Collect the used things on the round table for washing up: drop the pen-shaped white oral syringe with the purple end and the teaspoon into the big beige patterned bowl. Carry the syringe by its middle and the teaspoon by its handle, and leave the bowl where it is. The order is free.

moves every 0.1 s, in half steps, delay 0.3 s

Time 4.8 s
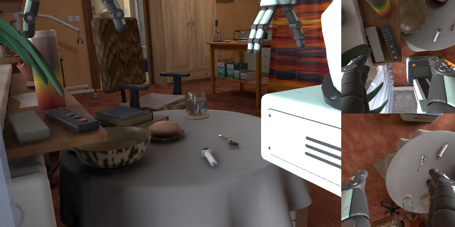C515 R578519518500600500409500458152t500408677i515590678m485590678e623419448 L449497426500600500591500542152t500592677i515409678m485409678e489397352

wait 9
R498502499 L503500499
R490512498t500504500i500497500m500497500 L512500491
R481526495500502500500t500507500i500493500m500493500 L521500484
R467542492500504500500t500510500i500490500m500490500 L525498479
R459552489500506500500t500510500i500489500m500489500 L525498479
R451564489500506500500t500509500i500490500m500490500 L525500479
R446568489500508500500t500507500i500490500m500490500 L525500479
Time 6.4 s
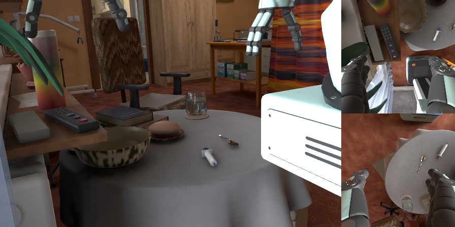C515 R576522517500600500409500459152t500412677i515587679m485587679e622420448 L451497424500600500591500542152t500592677i515409678m485409678e490396350

R445570488502508501500t500506499i500490499m500490499 L526500480
R445570487502506501500t500506499i500490499m500490499 L526500480
R445570487502506501500t500507500i500489500m500489500 L526500480
R445572488499506502500t500508500i500489500m500489500 L525498479
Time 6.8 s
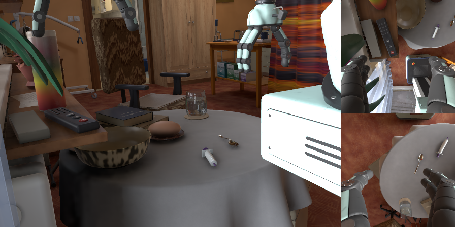C515 R566535515500600499407500463127t500424677i515574679m485574679e614428451 L456497420500600500591500542152t500592677i515409678m485409678e492393346

R446572489499506502500t500508500i500489500m500489500 L525500479
R449574488502506501500t500508500i500488500m500488500 L526500480
R453576489502508501500t500508500i500488499m500488499 L527500478
R457578491502508501500t500509500i500488494m500488494 L525500477
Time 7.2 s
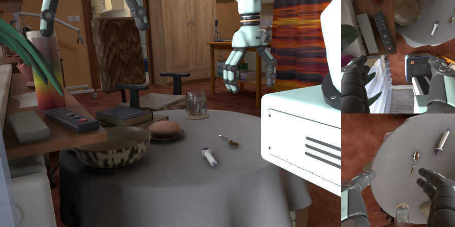C515 R554550512500600499405500468107t500432677i515561678m485561678e604438453 L462497415500600500591500542152t500592677i515409678m485409678e494390341

R460580492502506501500t500509500i500488489m500488489 L526500480
R463578491501506503500t500509500i500489485m500489485 L526500482
R469570493499506502500t500509498i500490488m500490488 L524498481
R476558496500506500500t500510492i500490492m500490492 L521498482
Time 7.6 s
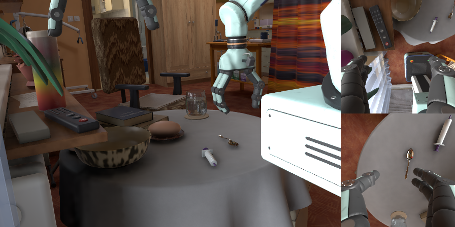C515 R544566510501600500404501473082t500441677i515546676m485546676e595452453 L467497411500600500591500542152t500592677i515409678m485409678e497388336

R484546496502504501500t500511488i500490497m500490497 L513500488
R488532498t500511484i500491499m500491499
R494518500t500510489i500490500m500490500
Rt500509494i500495500m500495500
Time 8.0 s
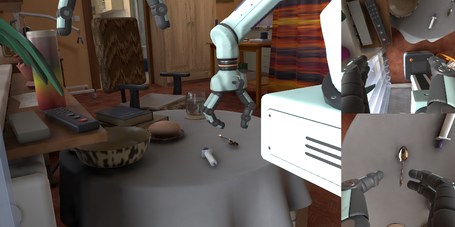C515 R537581509501600499403500477057t500453674i515532661m485532661e589467453 L472497407500600500591500542152t500592677i515409678m485409678e499387332

Rt500508498i500495500m500495500
Rt500507500i500497500m500497500
Rt500505500
Rt500506500
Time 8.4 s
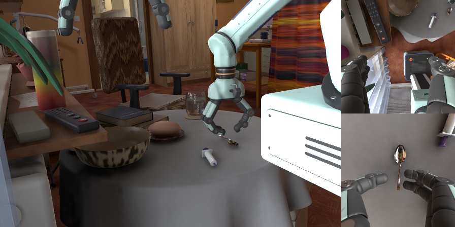C515 R536585508500600500403500478035t500465659i515523660m485523660e588471452 L473497406500600500591500542152t500592677i515409678m485409678e499386332

R500502500t500505500
R498508499t500505500
R496512499500498500500t500501500i500499500m500499500
R498512499t500502499i500498499m500498499
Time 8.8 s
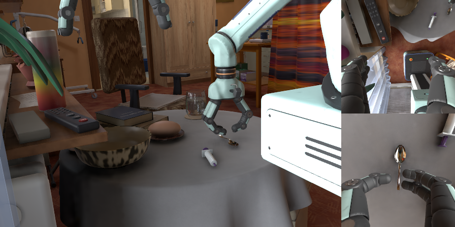C515 R536585508500600500403500478022t500474659i515519660m485519660e588470453 L473497406500600500591500542152t500592677i515409678m485409678e499386332

R497510501t500502500i500500499m500500499
R499510502i500501500m500501500
R500512500
R501512498
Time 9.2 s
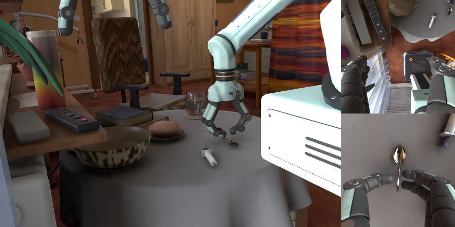C515 R535587508500600500403500477018t500478659i515518660m485518660e587472452 L473497406500600500591500542152t500592677i515409678m485409678e499386332

R501512498
R500512500
R499512502
R500510500
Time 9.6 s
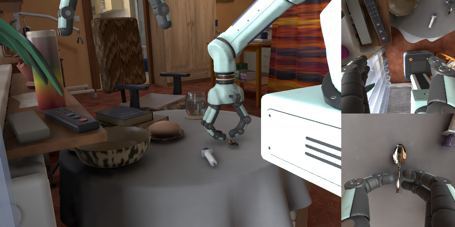C515 R535590508500600500403500477016t500480659i515519660m485519660e587475452 L473497406500600500591500542152t500592677i515409678m485409678e499386332

R500510500
R500512500
R500500500
hold
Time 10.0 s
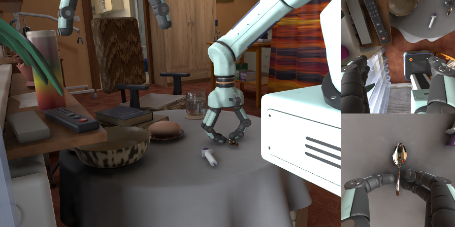C515 R535592508500600500403500477016t500480659i515519660m485519660e587477452 L473497406500600500591500542152t500592677i515409678m485409678e499386332

hold
hold
hold
hold
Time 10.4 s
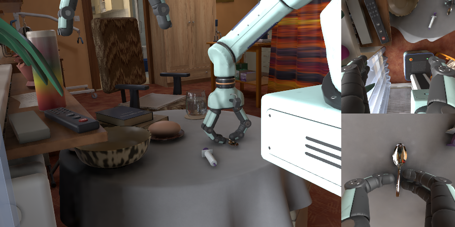C515 R535593508500600500403500477016t500480659i515519660m485519660e587478452 L473497406500600500591500542152t500592677i515409678m485409678e499386332

hold
Rt500504500i500496500m500496500
Rt500505500i500495500m500495500
hold
Rt500504500i500495500m500495500
Rt500503500i500495500m500495500
Rt500503500i500495500m500495500
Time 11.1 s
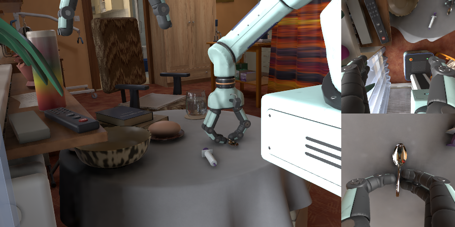C515 R535593508500600500403500477011t500483659i515516660m485516660e587478452 L473497406500600500591500542152t500592677i515409678m485409678e499386332

Rt500499500i500495500m500499500
Rt500501499i500499499m500499499
Rt500505497i500497498m500496498
Rt500509494i500496496m500494496
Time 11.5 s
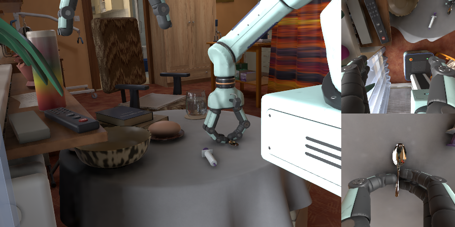C515 R535593508500600500403500477003t500486659i515511660m485511660e587478452 L473497406500600500591500542152t500592677i515409678m485409678e499386332

Ri500495497
Rt500508496i500494497m500493497
hold
hold
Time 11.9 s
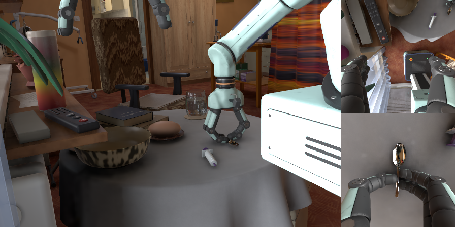C515 R535593508500600500403500477001t500487658i515510659m485511659e587478452 L473497406500600500591500542152t500592677i515409678m485409678e499386332

hold
R500494500i500493497
R498486499
R494474498499506502500
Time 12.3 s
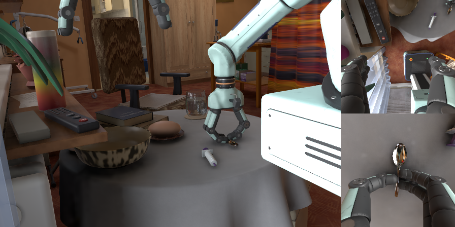C515 R535593508500600500403500477000t500488658i515510660m485510659e587478452 L473497406500600500591500542152t500592677i515409678m485409678e499386332

R491468497496514505500t500504498i500495497m500496498
R482454496495522509500t500502499i500499499m500498499
R476448491494528511500t500501500i500501500m500500501
R468442488493532512500
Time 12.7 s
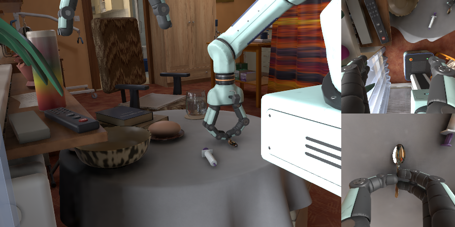C515 R534589508499600500402499480000t500489657i515507659m485508659e587475452 L473497406500600500591500542152t500592677i515409678m485409678e499386332

R462448486491534512500
R454456486491534512500i500498500m500499500
R447462481493534512500
R440470478493534514500
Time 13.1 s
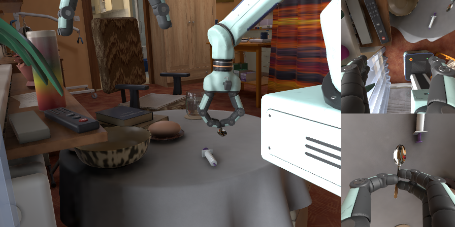C515 R529578506491599497400491500000t500489658i515509659m485508659e589467453 L473497406500600500591500542152t500592677i515409678m485409678e499386332

R434476476493534514500t500502499i500498499m500498499
R432482476493534514500
R430482475493534512500
R430482475493534512500
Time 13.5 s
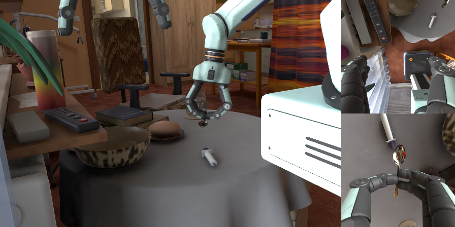C515 R517571502480598495405482526000t500489658i515508660m485508660e588462451 L473497406500600500591500542152t500592677i515409678m485409678e499386332

R430482475493534514500
R430484475493534514500
R430484475493534512500
R429482474493534512500
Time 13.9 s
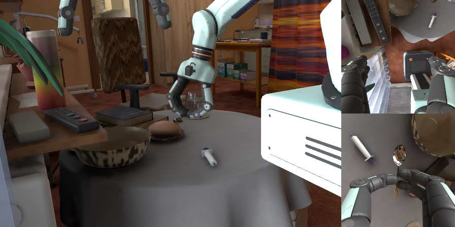C515 R502567497470595496416476550000t500489658i515508660m485508660e583461448 L473497406500600500591500542152t500592677i515409678m485409678e499386332

R430482475493534514500
R430482475493534514500
R431484473493534514500
R431488473493534512500
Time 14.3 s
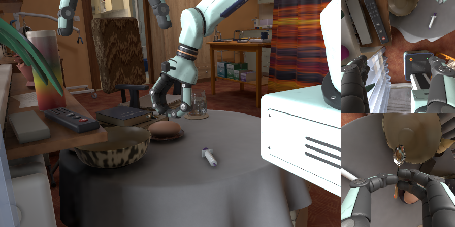C515 R486563491461592500434472570000t500489658i515508660m485508660e578461443 L473497406500600500591500542152t500592677i515409678m485409678e499386332

R432492476493534512500
R438500478495534513500
R446510478495536515500
R452520480493536514500
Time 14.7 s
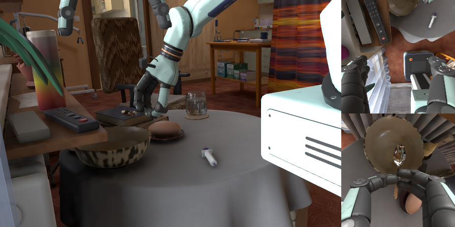C515 R474561486454589504453472584000t500489658i515508660m485508660e571461437 L473497406500600500591500542152t500592677i515409678m485409678e499386332

R457530484493534514500
R462542486493534512500
R469550487495534513500
R476550489496530511500
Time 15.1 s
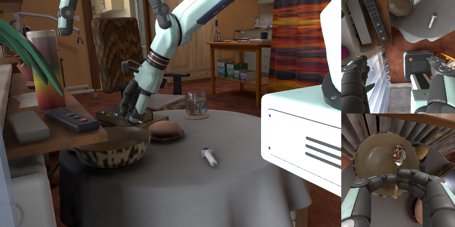C515 R460563482448584514482474595000t500489658i515508660m485508660e565464431 L473497406500600500591500542152t500592677i515409678m485409678e499386332

R484548492497524509500
R489540496497518508500
R492530497498514506500
R496516499499508504500
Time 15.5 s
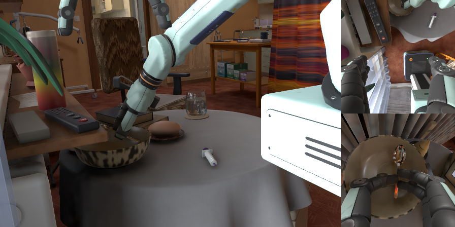C515 R454573480445581522506477597000t500489658i515508660m485508660e559473424 L473497406500600500591500542152t500592677i515409678m485409678e499386332

hold
hold
hold
R500498500t500501500m500499500
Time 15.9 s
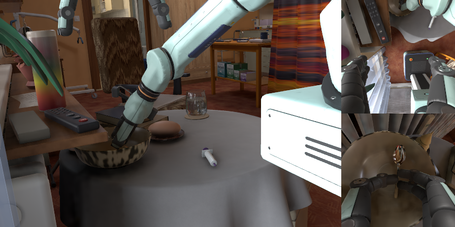C515 R452578479444579526515479597000t500489658i515508660m485508660e557479421 L473497406500600500591500542152t500592677i515409678m485409678e499386332

R500496500t500499500i500499500m500499500
Ri500501500m500501500
R500496500
Rt500499500i500502500m500502500
Rt500498500i500502500m500502500
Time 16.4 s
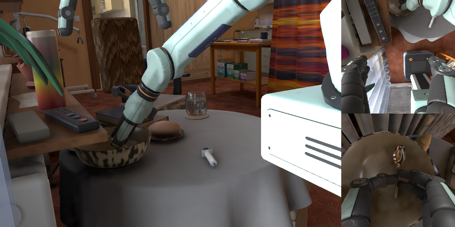C515 R453578479444579526515479597000t500489658i515508660m485508660e557479421 L473497406500600500591500542152t500592677i515409678m485409678e499386332

Rt500494500i500506500m500506500
Rt500491500i500509500m500510500
Rt500489501i500512500m500512500
Rt500491501i500511501m500510501
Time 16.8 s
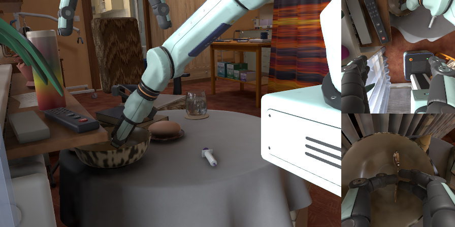C515 R452578479444579526515479597000t500487658i515510660m485510660e557478421 L473497406500600500591500542152t500592677i515409678m485409678e499386332

R504494499501496498500t500495500i500507500
R509484499501490496500m500503500
R515472499505482493500i500501500
R522464497506472489500
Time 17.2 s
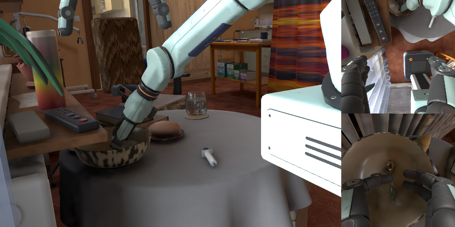C515 R452578479444579526515479597021t500477659i515521660m485521660e557478421 L473497406500600500591500542152t500592677i515409678m485409678e499386332

R531464496505468487500
R536468496505466485500
R540476495505464485500
R543484494505464485500
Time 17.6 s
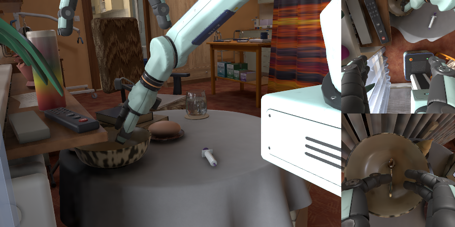C515 R455573479445581521502476597027t500475658i515524660m485523660e559471424 L473497406500600500591500542152t500592677i515409678m485409678e499386332

R549494494505464485500
R551500493505464485500
R554504492505466487500
R554506492505466487500
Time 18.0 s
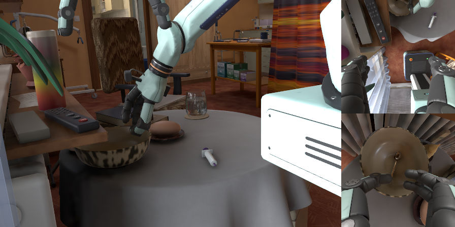C515 R465567477450586511471472592027t500475658i515524660m485524660e565463430 L473497406500600500591500542152t500592677i515409678m485409678e499386332

R555508490505464485500
R557508491507464486500
R557506491507464486500
R556508493505466485500
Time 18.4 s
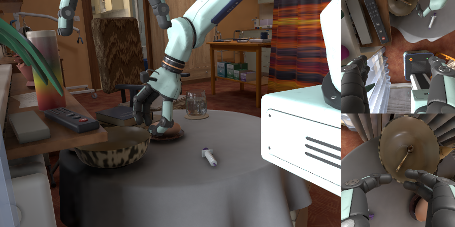C515 R475568476456590504450472582027t500475658i515524660m485524660e570458435 L473497406500600500591500542152t500592677i515409678m485409678e499386332

R554508492505466485500
R555508490505464485500
R555508490505464485500
R554508492507466486500
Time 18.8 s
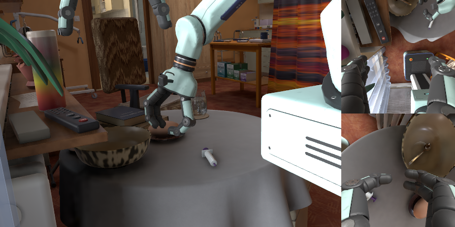C515 R488570473467594498425475562027t500475658i515524660m485524660e575454439 L473497406500600500591500542152t500592677i515409678m485409678e499386332

R553510489507466486500
R550512491507464486500
R548516492506464483500
R545524493506466483500
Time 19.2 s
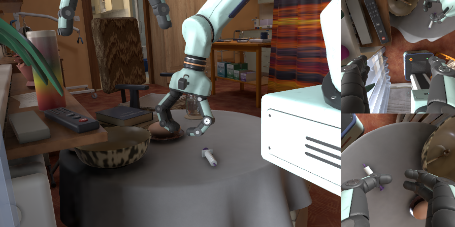C515 R499572472476597496412480542027t500475658i515524660m485524660e577451440 L473497406500600500591500542152t500592677i515409678m485409678e499386332

R539530491505466485500
R534534493507466486500
R527532495507470488500
R521530495506476489500
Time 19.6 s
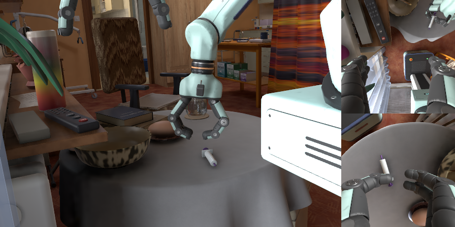C515 R510576470489599496401490514027t500475658i515524660m485524660e578449440 L473497406500600500591500542152t500592677i515409678m485409678e499386332

R514526497503482492500
R510522497502486494500
R506514500501490496500
hold
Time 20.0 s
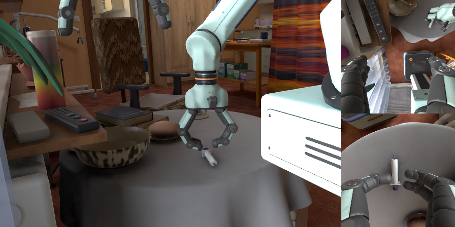C515 R516583468498600499400498493027t500475658i515524660m485524660e575453439 L473497406500600500591500542152t500592677i515409678m485409678e499386332

R500500500
hold
hold
R502506501
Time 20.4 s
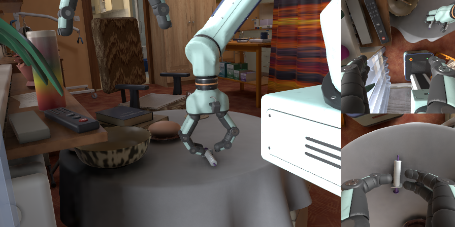C515 R517586468500600499401500487027t500475658i515524660m485524660e574455438 L473497406500600500591500542152t500592677i515409678m485409678e499386332

R502512501500498500500
R504516501
R501516503
R501516503
R500518500
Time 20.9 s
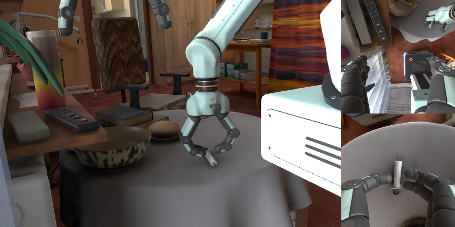C515 R517587468500600499401500486027t500475658i515524660m485524660e574456439 L473497406500600500591500542152t500592677i515409678m485409678e499386332

R500516500
R502514501
R502510501
hold
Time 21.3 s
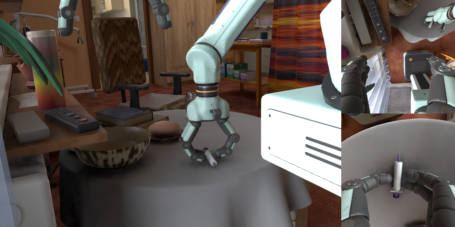C515 R517591469500600499401500486027t500475658i515524660m485524660e573459439 L473497406500600500591500542152t500592677i515409678m485409678e499386332

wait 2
Rt500504500i500496500m500497500
Rt500506500i500495500m500495500
Ri500495500
Ri500495500m500495500
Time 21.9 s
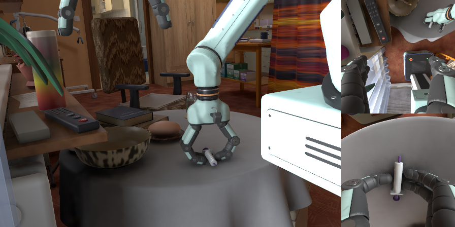C515 R518593469500600499401500486027t500475658i515524660m485524660e573461439 L473497406500600500591500542152t500592677i515409678m485409678e499386332

Rt500502500i500495500m500495500
Rt500502500i500495500m500495500
Rt500498500i500498500m500495500
Rt500501499i500499499m500499499
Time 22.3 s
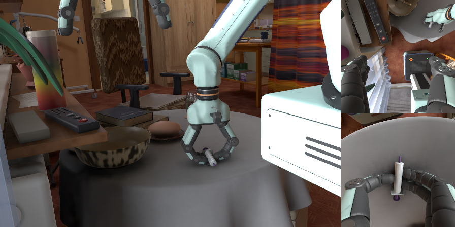C515 R518593469500600499401500486016t500480659i515519660m485519660e573460439 L473497406500600500591500542152t500592677i515409678m485409678e499386332

Rt500504497i500497498m500498498
Rt500508496i500495497m500497497
hold
Ri500494498m500495498
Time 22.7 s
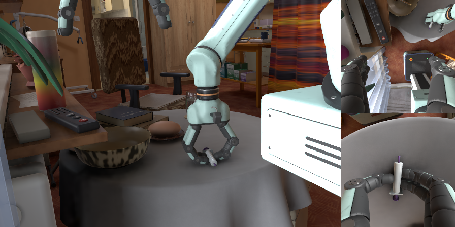C515 R518592469500600499401500486014t500479659i515516660m485515660e573460439 L473497406500600500591500542152t500592677i515409678m485409678e499386332

hold
Rt500506498m500494498
hold
R498496499502500501500
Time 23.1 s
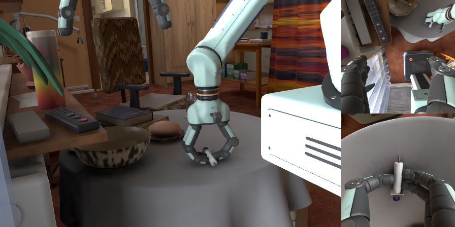C515 R518593469500600499401500486011t500482657i515516660m485516659e573461439 L473497406500600500591500542152t500592677i515409678m485409678e499386332

R494478500506494502500
R485456501507488505500
R468432501511482510500
R453422502514476514500
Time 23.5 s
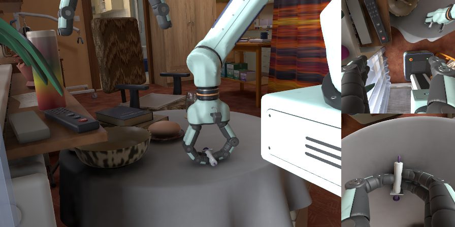C515 R517592469500600500401500486011t500482658i515515660m485515660e573460439 L473497406500600500591500542152t500592677i515409678m485409678e499386332

R435424504516472514500
R419436507518470515500
R406452508518472515500
R397464508518472515500t500507497i500493497
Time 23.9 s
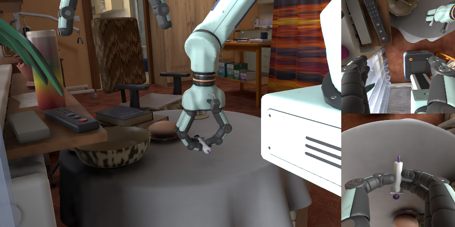C515 R511580469493599507404495474011t500481658i515515660m485515660e574449436 L473497406500600500591500542152t500592677i515409678m485409678e499386332

R393472508516474514500
R392472510515474516500
R395478509517472517500
R395486509519472518500
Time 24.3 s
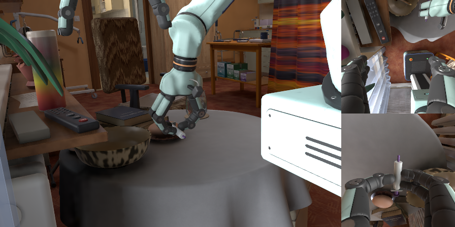C515 R492569471480597517412490453011t500482658i515515660m485515660e570447431 L473497406500600500591500542152t500592677i515409678m485409678e499386332

R403506510519472518500
R414526509517472517500
R434550506517472517500
R451564506515474516500
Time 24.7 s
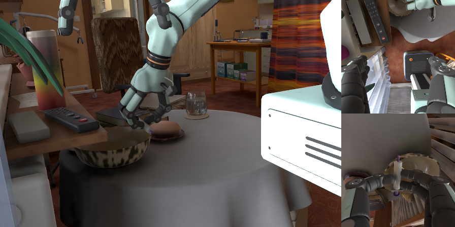C515 R469564473466591522425488436011t500482658i515515660m485515660e564457428 L473497406500600500591500542152t500592677i515409678m485409678e499386332

R469562504512480513500
R483548505509488510500
R493526502
R499510502501498503500
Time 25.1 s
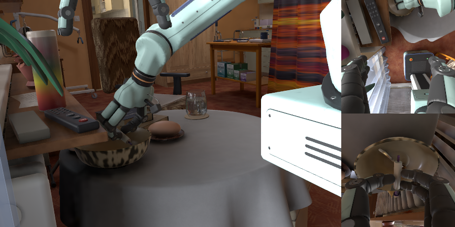C515 R454572474452584524440489421011t500482658i515515660m485515660e561474427 L473497406500600500591500542152t500592677i515409678m485409678e499386332

hold
hold
hold
R501498498t500504499i500497499m500497499
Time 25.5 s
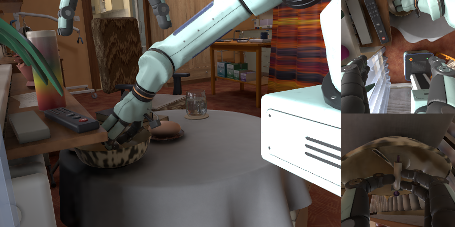C515 R451579475447581525445490417011t500482658i515515660m485515660e561481427 L473497406500600500591500542152t500592677i515409678m485409678e499386332

R500496500t500499500i500499500m500499500
R500496500i500501500m500501500
R500496500
R500496500t500500499i500501499m500502499
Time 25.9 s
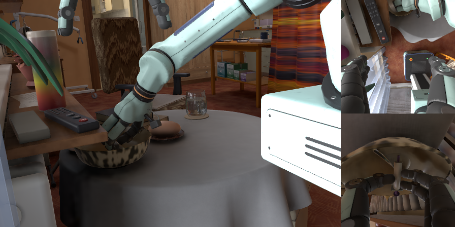C515 R451579475447581525445490417011t500481659i515515661m485515660e561481427 L473497406500600500591500542152t500592677i515409678m485409678e499386332

R500492500t500499499i500501499
R505480498t500495500i500506500m500506500
R513464494t500491500i500510500m500509500
R523444489t500490501i500512500m500511500
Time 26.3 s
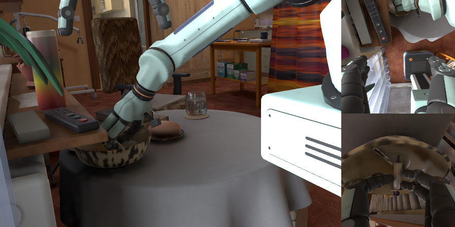C515 R451578475447581525445490417014t500480659i515516661m485516660e561481427 L473497406500600500591500542152t500592677i515409678m485409678e499386332

R531432484t500494500i500508499m500508500
R543426481500500500500i500504500
R554426475
R566432471
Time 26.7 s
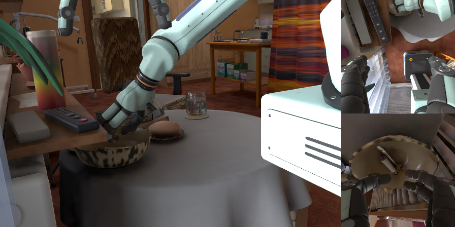C515 R455569473447581525445490417033t500471659i515526660m485526660e562470428 L473497406500600500591500542152t500592677i515409678m485409678e499386332

R569442468
R567454467
R562464469
R549474477
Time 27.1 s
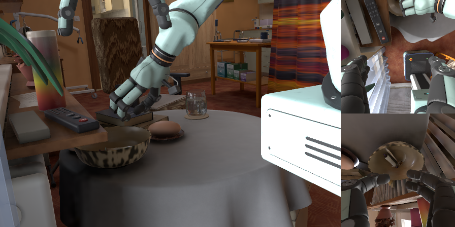C515 R467554468446581525446490417036t500470658i515529660m485529660e567445426 L473497406500600500591500542152t500592677i515409678m485409678e499386332

R533482484
R518492492
hold
hold
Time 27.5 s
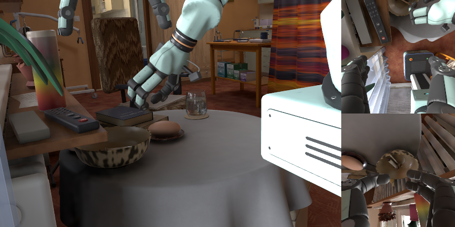C515 R478547462446581525445489417036t500470658i515529660m485529660e571428419 L473497406500600500591500542152t500592677i515409678m485409678e499386332

hold
hold
hold
hold
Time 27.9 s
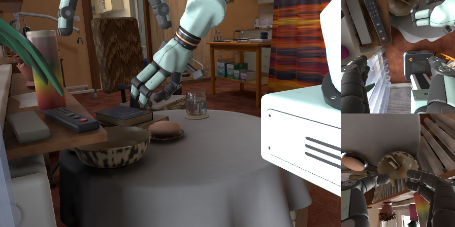C515 R480547462447581525445490417036t500470658i515529660m485529660e572426418 L473497406500600500591500542152t500592677i515409678m485409678e499386332

hold
hold
hold
hold
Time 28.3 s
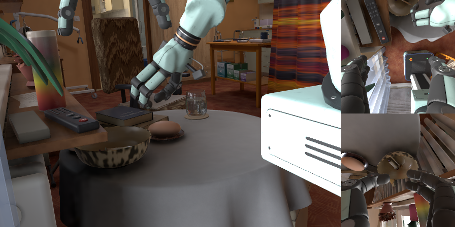C515 R480547462447581525445490417036t500470658i515529660m485529660e572426418 L473497406500600500591500542152t500592677i515409678m485409678e499386332

hold
hold
hold
hold
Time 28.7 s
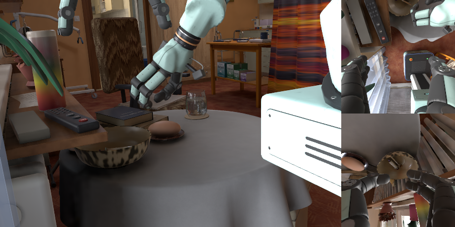C515 R480547462447581525445490417036t500470658i515529660m485529660e572426418 L473497406500600500591500542152t500592677i515409678m485409678e499386332

done
